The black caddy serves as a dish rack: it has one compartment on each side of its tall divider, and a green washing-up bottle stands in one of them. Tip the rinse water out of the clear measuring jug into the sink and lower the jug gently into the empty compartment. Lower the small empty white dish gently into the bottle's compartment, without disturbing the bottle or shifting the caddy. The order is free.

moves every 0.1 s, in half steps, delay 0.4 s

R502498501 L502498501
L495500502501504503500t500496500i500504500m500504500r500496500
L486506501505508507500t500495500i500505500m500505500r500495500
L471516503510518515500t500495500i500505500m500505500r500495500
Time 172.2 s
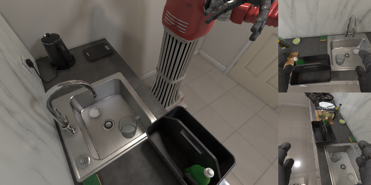C554 R525553423520556420410479462126t518426647i518574647m482574647r482426647e459560517 L564553347436558450447514584126t518574647i518426647m482426647r482574647e672562375

L456524506515528524500t500496500i500504500m500504500r500496500
L444530507520534531500t500497500i500505500m500505500r500495500
L440532507522538535500t500497500
L435534507522540535500i500499500m500499500r500501500
L431534506522542535500t500496502i500508502m500508502r500492502
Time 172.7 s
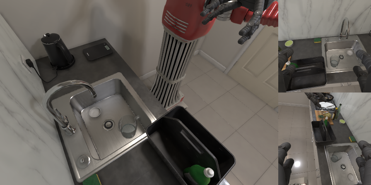C554 R525553423520556420410479462126t518426647i518574647m482574647r482426647e459560517 L558557348425554463457503590119t518568647i518432647m482432647r482568647e674564376

L421536508522542535500t500501500i500501500m500501500r500499500
L409538510522540532500t500499500i500502500m500502500r500498500
L397538515517538527500t500493500i500509501m500509501r500491501
L388538520513536523500t500499500i500501500m500501500r500499500
L383532524510530515500t500502499i500496499m500496499r500504499
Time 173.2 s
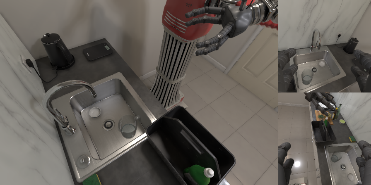C554 R525553423520556420410479462126t518426647i518574647m482574647r482426647e459560517 L539566351405530505497475597108t518563648i518439648m482439648r482561648e670572371

L379528527505524507500
L381522528497514501500
L378518530492508494500
Re500500500 L378510530489502487500e378480474
L378506533483498480500e377454485
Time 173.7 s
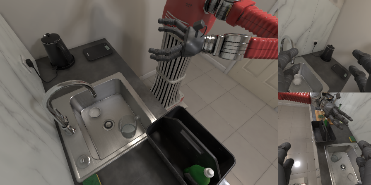C554 R525553423520556420410479463126t518426647i518574647m482574647r482426647e459560517 L509575357407512536530466589109t518563647i518438647m482438647r482562647e643577354

L378500535477492474500e378428496
L377498537473486470500e372406511
L379492536469482468500e368382532
L385492534469478465500e364386552
L391488531468478467500e362404567
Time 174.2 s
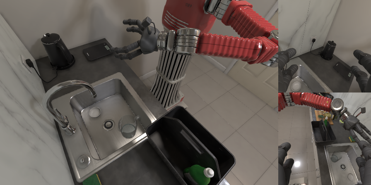C554 R525553423520556420410479462126t518426647i518574647m482574647r482426647e459560517 L476580365411529536528472592111t518564647i518436647m482436647r482564647e610570348

L399488528469478468500e368426577
L423490521476482476500e395450571
L450492514485488485500
L477494506490494493500
L495494502
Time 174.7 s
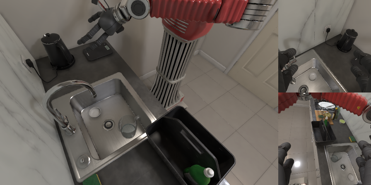C554 R525553423520556420410479462126t518426647i518574647m482574647r482426647e459560517 L445580373421561510508493599111t518564647i518436647m482436647r482564647e574546362

hold
L502496501
hold
R502498501 L502498501
R502504501 L502504501
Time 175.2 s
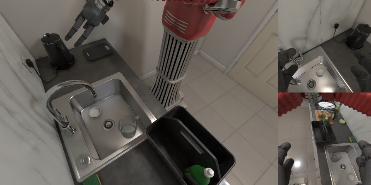C554 R525553423520556420410479462126t518426647i518574647m482574647r482426647e459560517 L438580375426567501502500600111t518564647i518436647m482436647r482564647e564542369

R502510501e500518496 L502510501e497522496
R502516501e499528493 L502518501e498536495
R502524501e499534493 L502526501e498542495
R502530501e498538495 L502526501e498544495
R503536504e498544495 L504534502e498550495
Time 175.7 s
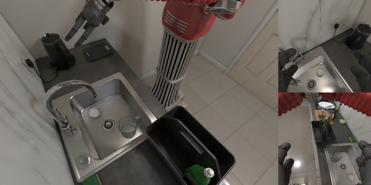C554 R525554423520556420410479462126t518426647i518574647m482574647r482426647e459562516 L438581375426567501502500600111t518564647i518436647m482436647r482564647e564543369

R502540501e498548495 L502540501e498554495
R502546501e498552495 L502546501e497558494
R502552501e496556495 L502552501e498560492
R502554501e496558495 L502554501501500498500e498560492
R504548502e497552496 L501548503e497554494
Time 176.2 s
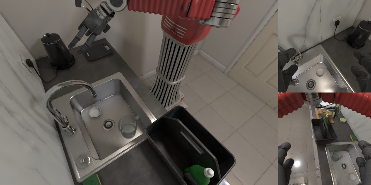C554 R525564423520556420410479462126t518426647i518574647m482574647r482426647e459573515 L438591375426567501502501600111t518564647i518436647m482436647r482564647e563556367

R502536501e497542496 L502536501e498546495
R502532501e498538495 L502532501e500542496
R502532501e498536495 L502532501e500540496
R502534501e497536496 L502532501e500540496
R502536501e497540496 L502534501e500542496
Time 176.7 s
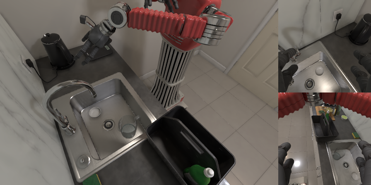C554 R525577423520556420410479462126t518426647i518574647m482574647r482426647e458586514 L438604375426567502502500600111t518564647i518436647m482436647r482564647e563571366

R502540501e497544496 L502538501e498546495
R502538501e496544495 L502538501e498546495
R502536501e497542494 L502538501e498546495
R502536501e497542494 L502536501e498546495
R502540501e497546494 L502540501e499550493
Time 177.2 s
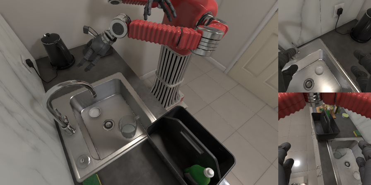C554 R525587422520556420410479462126t518426647i518574647m482574647r482426647e458597513 L438614375426567501502500600111t518564647i518436647m482436647r482564647e562582364

R502544501e496550495 L502544501e498552492
R502538501e497542494 L502538501e499546493
R503538504e497542494 L502538501e499546493
R503540504e495544493 L501538503e499548493
R502544501e495548493 L501544503e498552492
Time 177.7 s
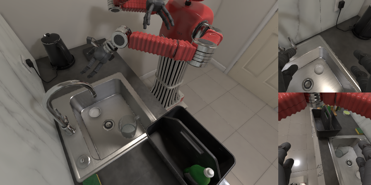C554 R524599422520556420410479462126t518426647i518574647m482574647r482426647e457609511 L438626375426567502502500600111t518564647i518436647m482436647r482564647e562595363

R500540500501500498500e496544491 L500540500e498550492
R502542501e496546491 L502542501e498552492
R502542501e494546490 L502542501e498552490
R502546501e494548490 L502546501e497554489
R502540501e493544492 L502540501e498550490
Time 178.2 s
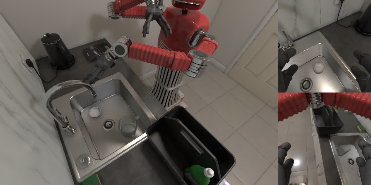C554 R524610422520556420410479462126t518426647i518574647m482574647r482426647e455620509 L437638374426567501502500600111t518564647i518436647m482436647r482564647e561608361

R502538501e494542490 L502538501e496548491
R504542502e494544490 L503540504e496552491
R502544501e492546489 L501542503e497554489
R502546501e492548489 L500546500e495556488
R502542501e492544489 L502542501e497552489
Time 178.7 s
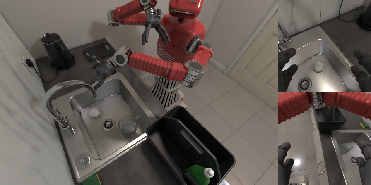C554 R524622422521556420410480462126t518426647i518574647m482574647r482426647e454633507 L438650375426568501502500600111t518564647i518436647m482436647r482564647e561621358

R502540501e493542487 L502540501e497552489
R504542502e494544486 L502542501e497554489
R502540501e493544487 L502540501e495552488
R502534501e495536488 L502532501e495546488
R504532502e491536491 L504532502e495544488
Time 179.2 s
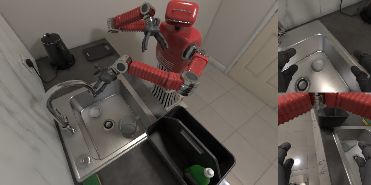C554 R524634422521556420410479462126t518426647i518574647m482574647r482426647e452644504 L437662375426567501502500600111t518564647i518436647m482436647r482564647e560636355

R504538502e492540489 L504536502e493550487
R502536501e493538487 L500534500e494550490
R502528501e495532488 L502528501e494544490
R503526504e494528490 L503524504e496542491
R504524502499500502500e493526487 L504520502e494544490
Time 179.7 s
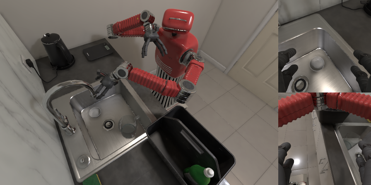C554 R524645422521556420410480462126t518426647i518574647m482574647r482426647e450655500 L438673375426567501502500600111t518564647i518436647m482436647r482564647e559649352

R499506497501500498500e500510500 L502496501
R489526492 L502502501
hold
hold
hold
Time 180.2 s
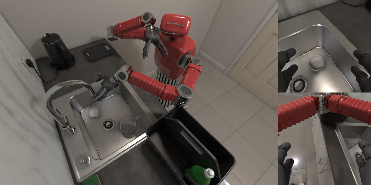C554 R526647423520556419410478463126t518426647i518574647m482574647r482426647e450656499 L438675375426567501502500600111t518564647i518436647m482436647r482564647e558654351

hold
hold
Le508474502
Le511452508
Le512446511
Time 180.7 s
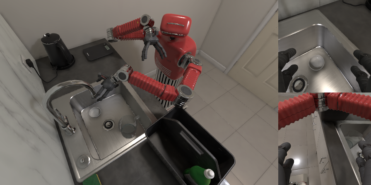C554 R525649423521556420410480462126t518426647i518574647m482574647r482426647e449659499 L438676375426567501502500600111t518564647i518436647m482436647r482564647e558654351

Le511448513
Le509448516
Le508446520
Le505452521
Le506450523
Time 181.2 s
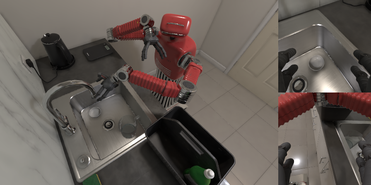C554 R525649422521556420410480462126t518426647i518574647m482574647r482426647e449659499 L438677375426567501502500600111t518564647i518436647m482436647r482564647e560643353

Le502454526
Le500452530
Le500456530
Le499458531
Le497462532
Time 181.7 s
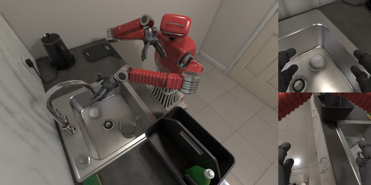C554 R525649422521556420410480462126t518426647i518574647m482574647r482426647e449659499 L438676375426567502502500600111t518564647i518436647m482436647r482564647e562630359

Le497464532
L503496499e498472526
L503496499
hold
hold
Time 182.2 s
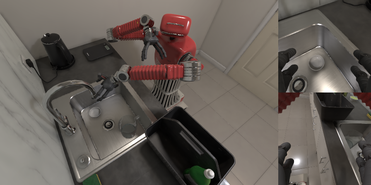C554 R524649422521556420410480462126t518426647i518574647m482574647r482426647e449659499 L438676375426567502502500600111t518564647i518436647m482436647r482564647e561619367

R500504500 L501504503e500518487
R500518500e497522494 L499522502e500562457
R499534497e493538487 L498542499501500498500e499606434
R499538497e492540485 L499542497e499626429
R504528502e494530486 L504524502e497626437
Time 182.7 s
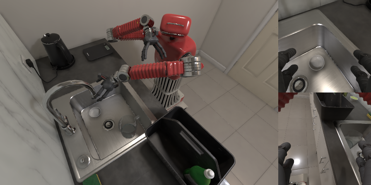C554 R525649423521556420410480462126t518426647i518574647m482574647r482426647e449659499 L438676375426567502502500600111t518564647i518436647m482436647r482564647e561618368

R508510506 L505500503498500504500e494610452
L504492500e494570472
hold
R501498503
hold
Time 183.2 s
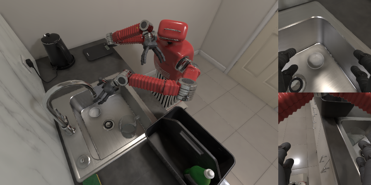C554 R524657422521556420410480462126t518426647i518574647m482574647r482426647e448667496 L438685375427568501502500600111t518564647i518436647m482436647r482564647e560648352

hold
R502498501 Le502484505
Le504462514
Le506452519
Le506448523
Le503452524
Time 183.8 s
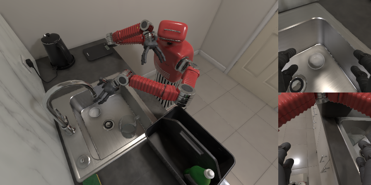C554 R525657423521556420410480462126t518426647i518574647m482574647r482426647e448667496 L438685375426567501502500600111t518564647i518436647m482436647r482564647e560650351

Le502454526
Le500454530
Le499456531
Le498456533
Le497460532
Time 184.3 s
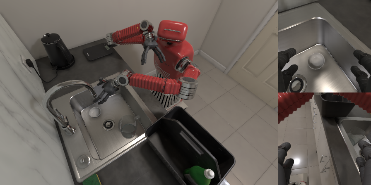C554 R525657422521556420410480462126t518426647i518574647m482574647r482426647e448667496 L438685375426567501502500600111t518564647i518436647m482436647r482564647e561637357

Le497468528
L502496501
hold
hold
L502496501
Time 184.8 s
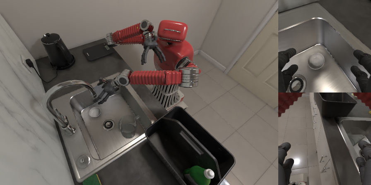C554 R525657423521556420410480462126t518426647i518574647m482574647r482426647e448667496 L438685375426567502502500600111t518564647i518436647m482436647r482564647e561627365

hold
L496500498499498497500
L488504493500496491500
L478518491502492483500e460530499
L471544482504488471500e435554499
L465570477504484462500e409566513
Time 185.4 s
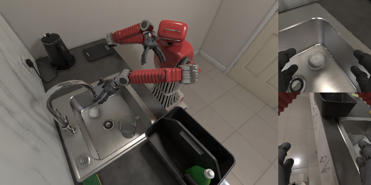C554 R525657422521556420410480462126t518426647i518574647m482574647r482426647e448667496 L438685375426567501502500600111t518564647i518436647m482436647r482564647e560626366

L465588477503482456500
L467592480502482458500
L473590483502484462500
L477580483503486468500
L486558488502490479500
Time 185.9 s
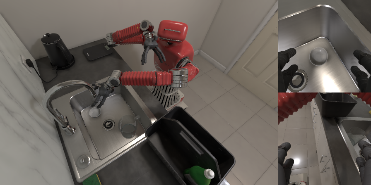C554 R524657422521556420410480462126t518426647i518574647m482574647r482426647e448667496 L431697370445583497492498600111t518564647i518436647m482436647r482564647e542639369

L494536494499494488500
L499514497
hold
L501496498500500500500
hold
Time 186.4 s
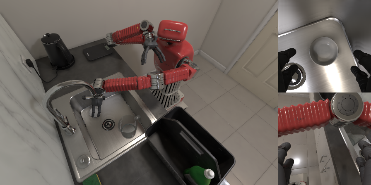C554 R524657422521556420410480462126t518426647i518574647m482574647r482426647e448667496 L426719366472596495480499598111t518564647i518436647m482436647r482564647e523658381

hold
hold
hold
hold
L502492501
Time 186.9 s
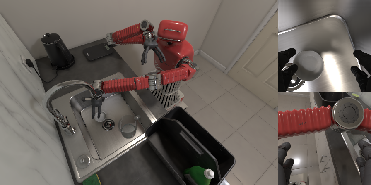C554 R525657422521556420410480462126t518426647i518574647m482574647r482426647e448667496 L425720366473596494479500598111t518564647i518436647m482436647r482564647e522659382

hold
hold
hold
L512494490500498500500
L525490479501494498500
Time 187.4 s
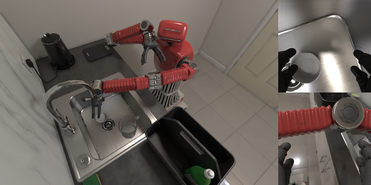C554 R525657422521556420410480462126t518426647i518574647m482574647r482426647e448667496 L425719366473596494479500598111t518564647i518436647m482436647r482564647e522658382

L543486466503482495500e531484467
L557490460502472492500
L550500465502476492500
L531508480501484494500
L513508493
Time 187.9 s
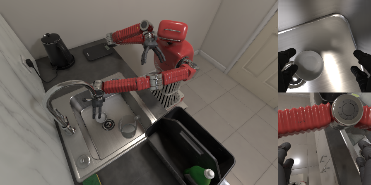C554 R525657422521556420410480462126t518426647i518574647m482574647r482426647e448667496 L429718363474596494476500597111t518564647i518436647m482436647r482564647e526656377

L505502498
hold
hold
L498510499t500496500i500501500m500501500r500499500
L496526500t500492500i500505500m500505500r500495500
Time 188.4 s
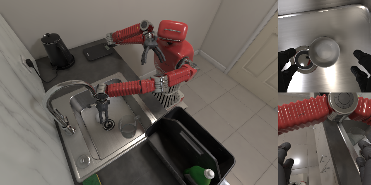C554 R524657422521556420410480462126t518426647i518574647m482574647r482426647e448667496 L438720356480598491461500592111t518564647i518436647m482436647r482564647e530654373

L492542498t500490500i500508500m500508500r500492500
L490544497t500491500i500510500m500510500r500490500
L492538498t500494500i500511500m500511500r500489500
L496524500t500496500i500511500m500511500r500489500
L498510499501500503500t500496500i500511500m500511500r500489500
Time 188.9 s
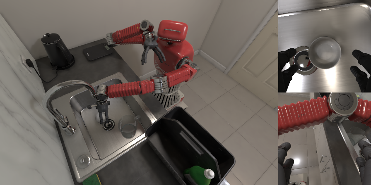C554 R525657422521556420410480462126t518426647i518574647m482574647r482426647e448667496 L437724356481598492461500592102t518558647i518439647m482439647r482561647e529657373

L500500500t500495500i500511500m500511500r500489500
L502496501500500500500t500493500i500510500m500510500r500490500
Lt500492500i500499500m500499500r500501500
Lt500503500i500501500m500501500r500499500
Lt500501500i500509499m500508499r500493499
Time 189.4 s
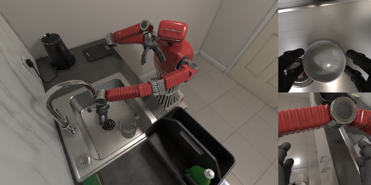C554 R525657422521556420410480462126t518426647i518574647m482574647r482426647e448667496 L435732355480598492461500592077t518548647i518455647m482456647r482545647e527662373

Lt500496500i500516498m500515498r500486499
Lt500492499i500516498m500516498r500484498
Lt500492500i500513499m500513499
hold
hold
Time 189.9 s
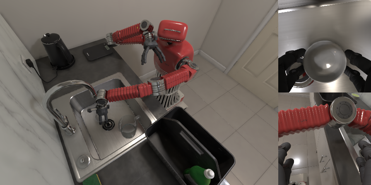C554 R525657422521556420410480462126t518426647i518574647m482574647r482426647e448667496 L435732355480598492461500592072t518547647i518458647m482458647r482544647e527662373

L502488501
L503474504i500514498r500485499
L509456516
L519446533
L528448549
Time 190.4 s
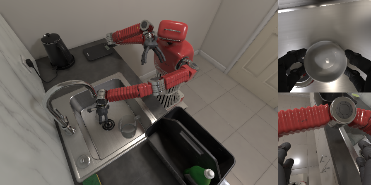C554 R525657422521556420410480462126t518426647i518574647m482574647r482426647e448667496 L435731355480598492461500592070t519545647i518459647m482460646r482543646e527661374

L533458554
L528468546
L517480527
L509490514
hold
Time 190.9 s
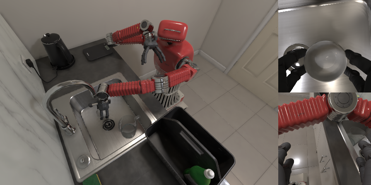C554 R525657422521556420410480462126t518426647i518574647m482574647r482426647e448667496 L440721363480598492461500592070t519545647i518459647m482460646r482543647e533649371

hold
hold
R502494501 L502492501
R504486502e503490504 L501482503e502502496
R505476503499500502500e503478506 L501470503e503498495
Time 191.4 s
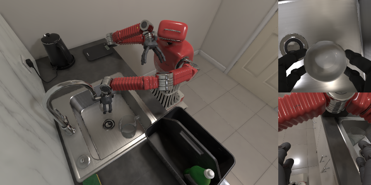C554 R525657422521556420410480462126t518426647i518574647m482574647r482426647e448667496 L443718368480598492461500592070t519545647i518459647m482460646r482543647e535646371

R505468503e506470510 L502462501e504490497
R503460504e507464513 L502458501499500502500e504480500
R502448501e509458514 L502446501e504472505
R504442502e510452512 L504438502e502470508
R502452501e508460511 L502450501e501476507
R501460503e506466510 L500460500e499478506
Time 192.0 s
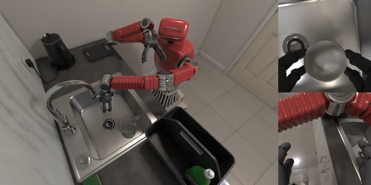C554 R525652423520556420410479463126t518426647i518574647m482574647r482426647e449660497 L443712369480598492461500592070t519545647i518459647m482460646r482543647e536644371

R502458501e508464511 L500458500e500472509
R504454502e508462511 L504452502e501468512
R502454501e508462511 L503452504e501468512
R500456500e508462511 L501456503e498468512
R500454500e508460511 L500454500e498468512
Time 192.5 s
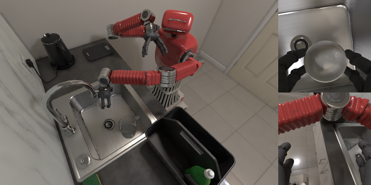C554 R525639423521556420410479462126t518426647i518574647m482574647r482426647e452649500 L442699368479597491461500592070t519545647i518459647m482460646r482543647e537637373

R502452501e508458511 L502452501e500466513
R504452502e507460508 L502452501e501466512
R502454501e507460508 L502452501e498466512
R502462501e505466507 L502460501e497472510
R501464503e505470507 L502464501e500474509
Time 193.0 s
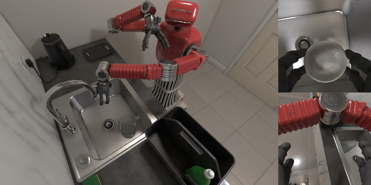C554 R525627423520556420410479463126t518426647i518574647m482574647r482426647e454638503 L443687368479597491461500592070t519545647i518459647m482460646r482543647e537628376

R500460500e505466507 L502460501e497470510
R502460501e505466507 L502460501e497472510
R502458501e505464507 L502458501e497472510
R502456501e505462507 L502456501e496466512
R502462501e504468505 L501462503500500500500e496470512
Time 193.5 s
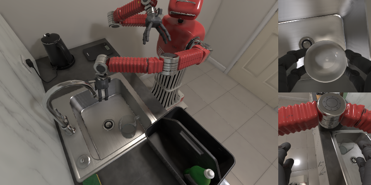C554 R525617423521556420410479462126t518426647i518574647m482574647r482426647e455628505 L443677368479597491461500592070t519545647i518459647m482460646r482543647e537619379

R501460503e504466505 L501460503e496470512
R502462501e503470506 L502462501e497472510
R502472501e503476504 L503472499e497480505
R500474500e503478504 L502476501e497480505
R500476500e502480505 L500476500500500500500e496482507
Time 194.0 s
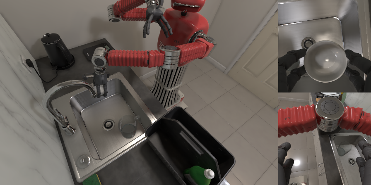C554 R525606423521556420410479462126t518426647i518574647m482574647r482426647e456619507 L442667369480598492461500592070t519545647i518459647m482460646r482543647e536611382

R502486501 L502486501
R502494501
L502498501
hold
R505494503500500500500
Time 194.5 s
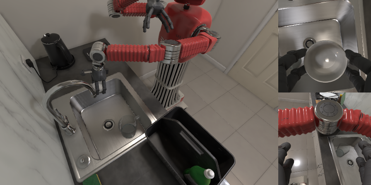C554 R525600423520556420410479462126t518426647i518574647m482574647r482426647e457613508 L443660368480598492461500592070t519545647i518459647m482460646r482543647e536607384

hold
R502496501 L506492501
L517488502501498498500
L537482499503494495500
L561474492504492493500
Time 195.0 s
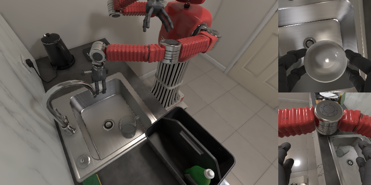C554 R525600422521556420410479462126t518426647i518574647m482574647r482426647e457613507 L443660368480598492461500592070t519545647i518459647m482460646r482543647e536607384

L580470481504492493500
L594472464506490494500
L596476451506490492500
L595480440505490491500
L589484434504492493500
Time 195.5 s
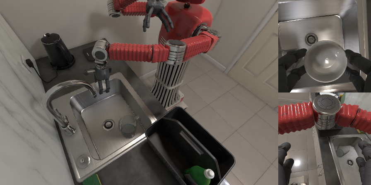C554 R524600422521556420410479462126t518426647i518574647m482574647r482426647e457613508 L452657367484598492457500590070t519545647i518459647m482460646r482543647e545602374

L587486430504494493500
L584488427504494493500
L580490427503494495500
L579492424503494495500e559500475
L581492423503494495500e557498478
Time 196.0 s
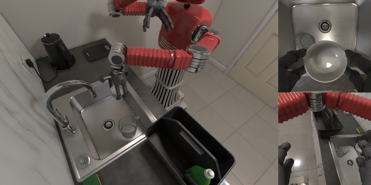C554 R524600422521556420410479462126t518426647i518574647m482574647r482426647e457613508 L476653352490599495450499586070t519545647i518459647m482460646r482543647e566600359

L581492423503494495500
L580492422502494496500
L579492424502494496500
L581492420503494495500
L579492424503496495500
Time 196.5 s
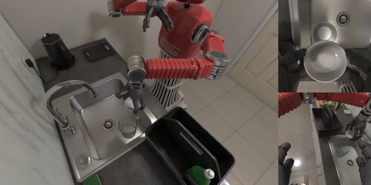C554 R525600422521556420410479462126t518426647i518574647m482574647r482426647e457613508 L498651332495600498445499583070t519545647i518459647m482460646r482543647e581600352

L578492426503496495500
L578494426500494496500
L570496431500494496500
L556498446502496496500
L539500464
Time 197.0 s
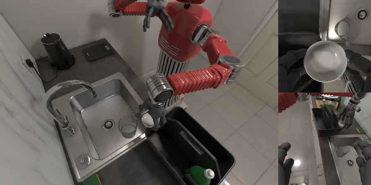C554 R524600422521556420410479462126t518426647i518574647m482574647r482426647e457613508 L519650311499600501441499581070t519545647i518459647m482460646r482543647e592602349

L521502482499498497500
L510500494
hold
hold
hold
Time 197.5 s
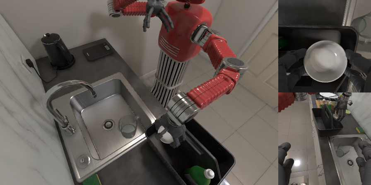C554 R524600422521556420410479462126t518426647i518574647m482574647r482426647e457613508 L533651297502600502438499579070t519545647i518459647m482460646r482543647e594604348

hold
hold
Le499490502
hold
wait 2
L502508501
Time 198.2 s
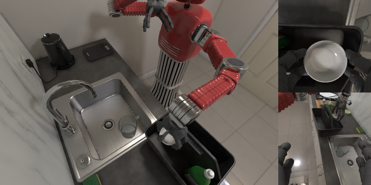C554 R525600422521556420410479462126t518426647i518574647m482574647r482426647e457613507 L534651296502600502438500578070t519545647i518459647m482460646r482543647e594603349

L502522501
L500542500
L500558500
L502568501
L502570501499502502500
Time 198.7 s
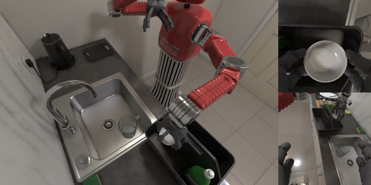C554 R525600422521556420410479462126t518426647i518574647m482574647r482426647e457613507 L534653297503600502438500578070t519545647i518459647m482460646r482543647e594604348

L502570501
L502566501
L502554501
L500542500
L502528501
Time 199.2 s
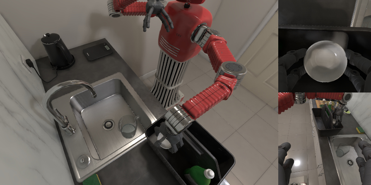C554 R525600422521556420410479462126t518426647i518574647m482574647r482426647e457613508 L534670296502600501438500579070t519545647i518459647m482460646r482543647e597611347

L502520501
L502518501
L502516501
L501514503
L502510501
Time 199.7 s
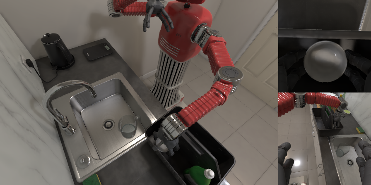C554 R524600422521556420410479462126t518426647i518574647m482574647r482426647e457613508 L534682296502600501438500579070t519545647i518459647m482460646r482543647e596616346

hold
hold
hold
Lt500497500i500507500m500506500r500493500
L502496501t500501500i500500501m500501500r500499500
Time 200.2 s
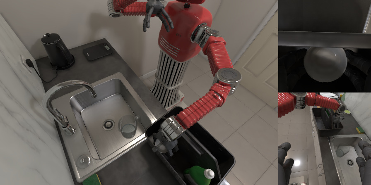C554 R525600422521556420410479462126t518426647i518574647m482574647r482426647e457613507 L534687296502600501438500579070t519545647i518460646m482460646r482543647e596618346

Li500499500m500499500r500501500
L502492501
L502482501t500501500i500500499m500499500r500501500
L499466502i500499500m500499500r500501500
L499442502t500505500i500495500m500495500r500505500
L502418501t500508500i500488500m500489500r500509500
L502402501t500510500i500485500m500486500r500512500
L498398504501498498500t500510500i500487500m500486500r500511500
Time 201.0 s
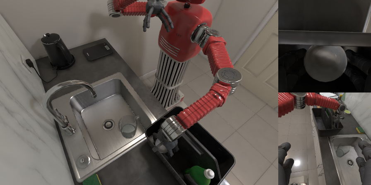C554 R525600422521556420410479462126t518426647i518574647m482574647r482426647e457613507 L534685296502600501438500579074t519547647i518457646m482459647r482546647e597616346

L484400514497494501500t500511500i500490500m500488500r500510500e488452510
L465412531491490504500t500510500i500491500m500489500r500509500e498456508
L440436554482480509500t500508501i500490500m500489500r500510500e508468506
L419468572476472512500t500506501i500489500m500489500r500510500e500478504
L408488580472470515500t500506500
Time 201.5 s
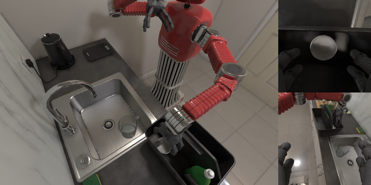C554 R525600422521556420410479462126t518426647i518574647m482574647r482426647e457613507 L533662297502600501437500578103t519560647i518441647m482442647r482559647e595607348

L403500585471466516500
L407512582468464517500t500502499r500501500
L408526580466462518500
L418548570467460519500
L427570561465460520500
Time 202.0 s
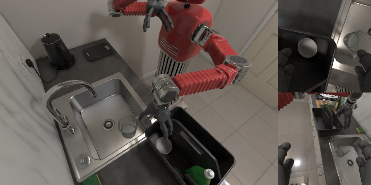C554 R524600422521556420410479462126t518426647i518574647m482574647r482426647e457613508 L513651312494598481422508562126t519573647i518426647m482426647r482574647e593600349

L446592542466462518500
L463606528468464517500e423540522
L477604517474470515500e434542522
L485590510479476514500
L494562506486484509500
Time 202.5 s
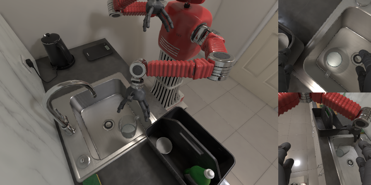C554 R524600422520556420410479463126t518426647i518574647m482574647r482426647e457613507 L491664330492585448404508528126t519574647i518426647m482426647r482574647e574603354

L500538504494492503500
L500514500
L502502501499500502500
hold
L502496501
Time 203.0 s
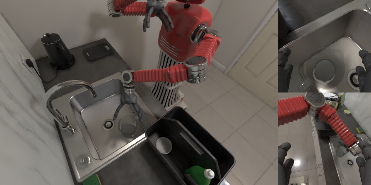C554 R524600422521556420410479462126t518426647i518574647m482574647r482426647e457613507 L486687333497573432400501505126t519574647i518426647m482426647r482574647e562613359

L502498501
L500508500
L500520500500502500500
L499536497500504500500
L499546497500504500500
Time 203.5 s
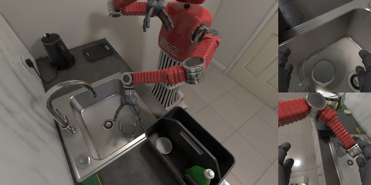C554 R525600422521556420410479462126t518426647i518574647m482574647r482426647e457613507 L486688333497572431400500505126t519574647i518426647m482426647r482574647e562613358

L501544498500504500500
L501534498
L501524498
L501514498
hold
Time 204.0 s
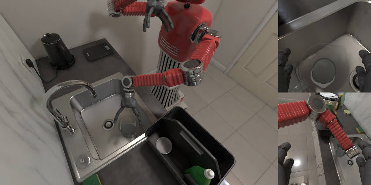C554 R525600422521556420410479462126t518426647i518574647m482574647r482426647e457613507 L485697332495573431400500507126t519574647i518426647m482426647r482574647e560619359

L502500501
hold
hold
L500512500498502499500t500496500i500504500m500503500r500496500
L501526498t500493500i500507500m500507500r500493500
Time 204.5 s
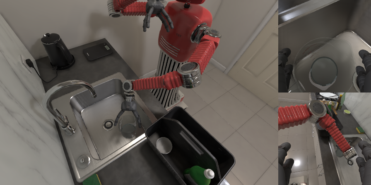C554 R525600422521556420410479462126t518426647i518574647m482574647r482426647e457613507 L485703331495573431400500508126t519574647i518426647m482426647r482574647e560621359

L501522498t500490500i500509500m500509500r500490500
Lt500490500i500510499m500510499r500490499
Lt500491499i500510499m500510499r500490499
Lt500498501i500502501m500502501r500498501
Lt500495503i500512503m500513503r500487503
Lt500487504i500524504m500525504r500476504
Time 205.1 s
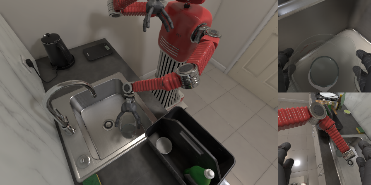C554 R524600422521556420410479462126t518426647i518574647m482574647r482426647e457613507 L485707331495572431400501509114t519565647i518435647m482435647r482565647e559624360

Lt500484503i500528502m500529502r500472502
Li500526502m500527502r500473502
L502494501t500484502
L502484501500498500500
L501468498500496500500
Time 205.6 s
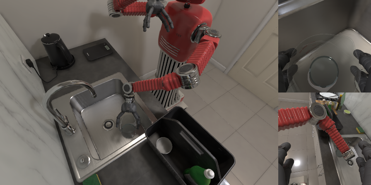C554 R525600422521556420410479462126t518426647i518574647m482574647r482426647e457613507 L485707331494572431400500509109t519564648i518439647m482438647r482562647e559624360

L498446495
L494434494502500496500
L478438507506512485500
L465452522509526471500
L459470535511534463500
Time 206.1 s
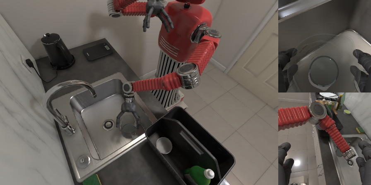C554 R524600422521556420410479462126t518426647i518574647m482574647r482426647e457613507 L485703330495572431400500507109t519563648i518439647m482438647r482562648e560621359

L462482538511534463500
L468492540512534464500
L468494540512534464500
L465494540512534464500
L466494543512534465500
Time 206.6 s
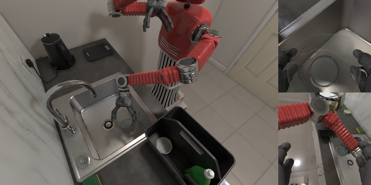C554 R524600422521556420410479463126t518426647i518574647m482574647r482426647e457613507 L477692335500577437406521526109t519563648i518439647m482438647r482562648e552616364

L467496541511534463500
L470496539509534462500
L476494533506534463500
L484492526504534462500
L495492513499532463500
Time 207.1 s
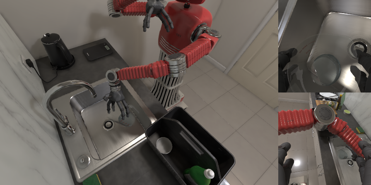C554 R524600422520556420410479463126t518426647i518574647m482574647r482426647e457613507 L468692346508583445430544556109t519563648i518439647m482438647r482562648e540618376

L502490505496532464500
L510490498493532462500
L518490491490532463500
L522490489487532464500
L523490487486532466500
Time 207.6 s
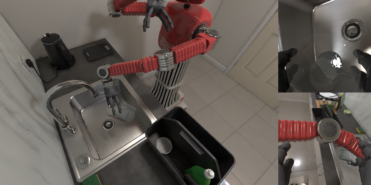C554 R524600422520556420410479463126t518426647i518574647m482574647r482426647e457613507 L464691351520580443469560574109t519563648i518439647m482438647r482562648e531623388

L515492492487528468500
L508492498487526468500
L501494503485522472500
L498494504485518476500
L494496508483516480500e491520522
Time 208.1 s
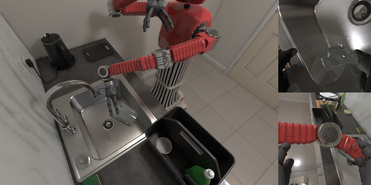C554 R525600422521556420410479462126t518426647i518574647m482574647r482426647e457613507 L468690348525566430512570570109t519563647i518439647m482438647r482562648e530622389

L493496510483514480500t500480501i500530500m500531500r500469500e489526526
L491500513483514480500e489526530
L489496512483514480500e489528528
L489498512483516480500e493532521
L488498510483516482500e495532518
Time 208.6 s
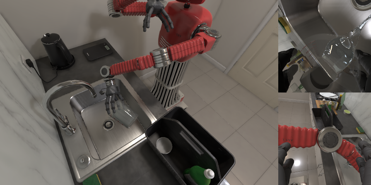C554 R525600422521556420410479462126t518426647i518574647m482574647r482426647e457613507 L467689349524551417540572556108t519563647i518439647m482438647r482562648e528626395

L491500509484514483500e496528516
L494498508489510487500e498520512
L498494504492504494500
hold
hold
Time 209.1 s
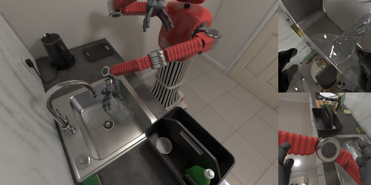C554 R524600422521556420410479462126t518426647i518574647m482574647r482426647e457613508 L464689351520534408560570539108t519563647i518439647m482438647r482562647e526634400

hold
hold
hold
hold
L504498500
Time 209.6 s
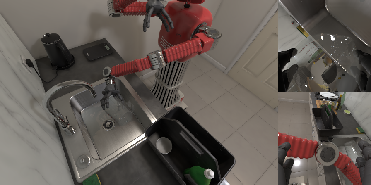C554 R524600422521556420410479462126t518426647i518574647m482574647r482426647e457613508 L463689351518529406564569534108t519563647i518439647m482438647r482562647e525635401

hold
hold
hold
L505484498504500505500
L513470493509500509500
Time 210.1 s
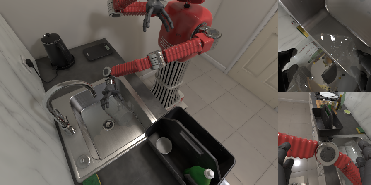C554 R524600422521556420410479462126t518426647i518574647m482574647r482426647e457613508 L463689351518529406564569534108t519563647i518439647m482438647r482562647e526635401

L525446484516498517500
L538430479521496525500
L549410476525496534500
L557402478529496536500
L565400485529494536500
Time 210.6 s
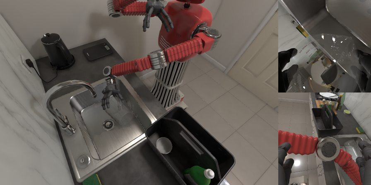C554 R524600422521556420410479462126t518426647i518574647m482574647r482426647e457613508 L465686350517534407561571537108t519563647i518439647m482438647r482562647e529626392

L571406490530494534500
L578408494528494533500
L581418500523496528500
L588422506522496527500
L589430511521496525500
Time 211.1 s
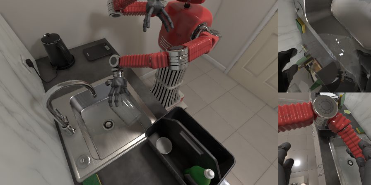C554 R524600422521556420410479462126t518426647i518574647m482574647r482426647e457613508 L478664346505559419536574557108t519563647i518439647m482438647r482562647e553602367

L595432517519496524500
L597438517518496521500
L599444514518496521500
L598446507520496522500
L605448494523494526500
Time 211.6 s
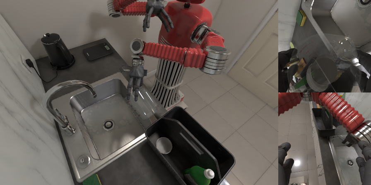C554 R524600422521556420410479462126t518426647i518574647m482574647r482426647e457613508 L500644347489574434515567573108t519563647i518439647m482438647r482562647e585594353

L606452484523494528500
L603460468526496532500
L598466452528496533500
R502498501 L590476437529494536500
L580484425529494536500
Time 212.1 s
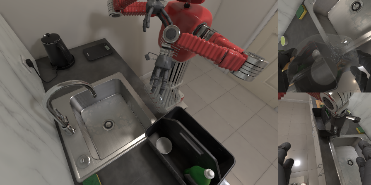C554 R525600422521556420410479462126t518426647i518574647m482574647r482426647e457613508 L526630349473581448498554584108t519563647i518439647m482438647r482562647e620600349

L574494412530494536500
L565502408529496536500
L555508414524496531500e550548533
L546512425520496526500e533544527
L532514449513496518500e524532519
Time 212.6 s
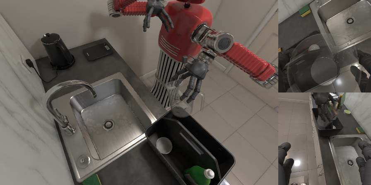C554 R525600422521556420410479462126t518426647i518574647m482574647r482426647e457613508 L549624334449579467481527595108t519563647i518439647m482438647r482562647e652620358

L519512474508498511500
L508510493503498504500
hold
hold
L502496501
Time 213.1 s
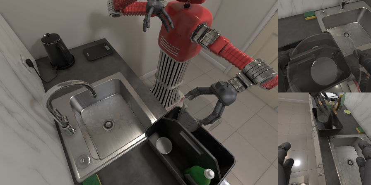C554 R525599422520556420410479462126t518426647i518574647m482574647r482426647e457613508 L561628315431570480475503597108t519563647i518439647m482438647r482561647e661629364

L502498501
L500510500
L500526500
L499548502
L499566502
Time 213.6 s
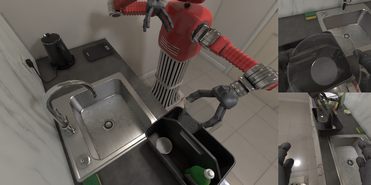C554 R525600422521556420410479462126t518426647i518574647m482574647r482426647e457613508 L561629314431569480474502597108t519563647i518439647m482438647r482561647e661629365

L499574502501500498500
L500574500
L497568501
L499558502e507512508
L499544502e503510504
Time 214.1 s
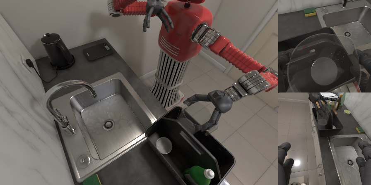C554 R525600422521556420410479462126t518426647i518574647m482574647r482426647e457613508 L560641314431569480474502597108t519563647i518439647m482438647r482561647e665632368

L500530500e503508504
L500520500
L502518501
L502516501
L500510500
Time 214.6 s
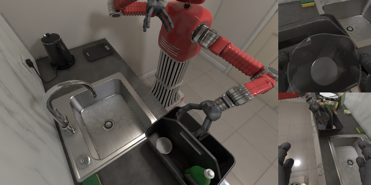C554 R525600422521556420410479462126t518426647i518574647m482574647r482426647e457613507 L560657314431570480474502597108t519563647i518439647m482438647r482561647e667634370

L502504501
hold
hold
hold
L501498503
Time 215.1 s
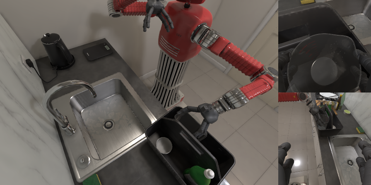C554 R525600422521556420410479462126t518426647i518574647m482574647r482426647e457613508 L560662314431570480474502597108t519563647i518439647m482438647r482561647e667635371

L501502503499500497500
L502502501
L502496501500500500500
hold
hold
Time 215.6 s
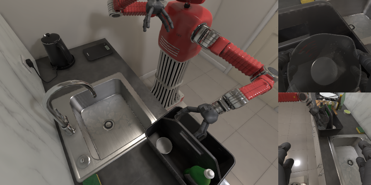C554 R525600422521556420410479462126t518426647i518574647m482574647r482426647e457613508 L559662314431570480474502597108t519563647i518439647m482438647r482561647e667634371

hold
hold
hold
Lt499486502i500522502m500523502r500477502
L502494501t500495501i500508501m500508501r500492501
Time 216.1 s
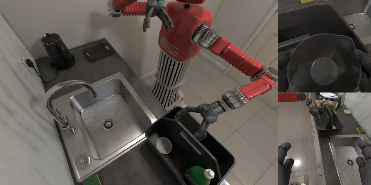C554 R525600422521556420410479462126t518426647i518574647m482574647r482426647e457613508 L559662314432570480474502597108t519563647i518439647m482438647r482561647e667634370

Lt500501500i500500501m500499500r500501500
L502490501i500500501
L505480503i500500501r500501500
L510466503t500501500m500500501
L517444507t500503500i500498500m500498500r500503500
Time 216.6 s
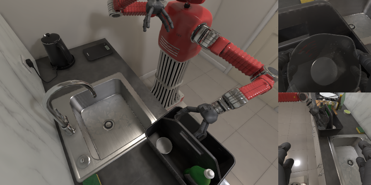C554 R525600422521556420410479462126t518426647i518574647m482574647r482426647e457613508 L560662314432570480474502597110t519563647i518438647m482437647r482562647e667634370

L523424508t500504500i500497499m500496500r500504500
L525414509t500502500i500498499m500497500
L525410509i500498500m500499500r500501500e491496491
L528408508e489498490
L529406509i500499500e485490485
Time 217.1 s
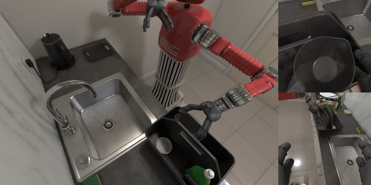C554 R525600422521556420410479462126t518426647i518574647m482574647r482426647e457613508 L562653315431570480474502597115t519567646i518436647m482435647r482566647e668634371

L529406509e487484486
L528416511e485486485
L521432507
L513458505
L508480502
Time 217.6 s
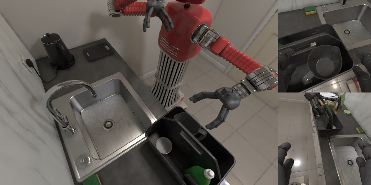C554 R525600422521556420410479462126t518426647i518574647m482574647r482426647e457613507 L569630317432570480474502597119t519568646i518433647m482433647r482568647e665632368

hold
hold
hold
hold
hold
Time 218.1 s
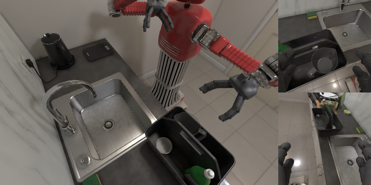C554 R525600422521556420410479462126t518426647i518574647m482574647r482426647e457613508 L573617318432570480474502597119t519568646i518433647m482433647r482568647e664630366

L499498502
hold
hold
L500498500
hold
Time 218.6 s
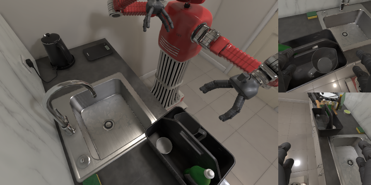C554 R525600422521556420410479462126t518426647i518574647m482574647r482426647e457613508 L573618318432570480474502597119t519568646i518433647m482433647r482568647e664630366

hold
L502498501
hold
hold
hold
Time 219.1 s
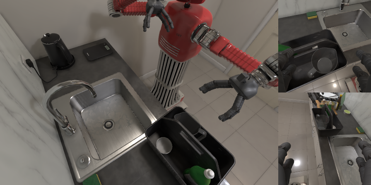C554 R525600422521556420410479462126t518426647i518574647m482574647r482426647e457613508 L573618318432570480474502597119t519568646i518433647m482433647r482568647e663630366

hold
hold
hold
hold
hold
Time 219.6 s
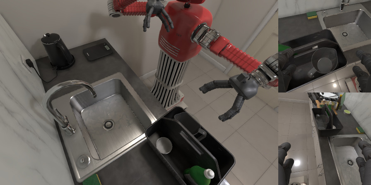C554 R525600422521556420410479462126t518426647i518574647m482574647r482426647e457613508 L573618318432570480474502597119t519568646i518433647m482433647r482568647e663630366

hold
hold
hold
hold
hold
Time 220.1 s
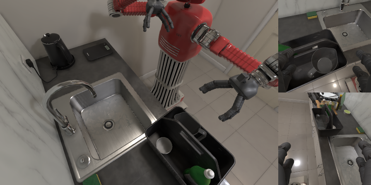C554 R525600422521556420410479462126t518426647i518574647m482574647r482426647e457613508 L573618318432570480474502597119t519568646i518433647m482433647r482568647e663630366

hold
hold
hold
hold
hold
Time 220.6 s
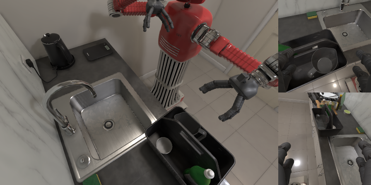C554 R525600422521556420410479462126t518426647i518574647m482574647r482426647e457613508 L573618318432570480474502597119t519568646i518433647m482433647r482568647e663630366

done
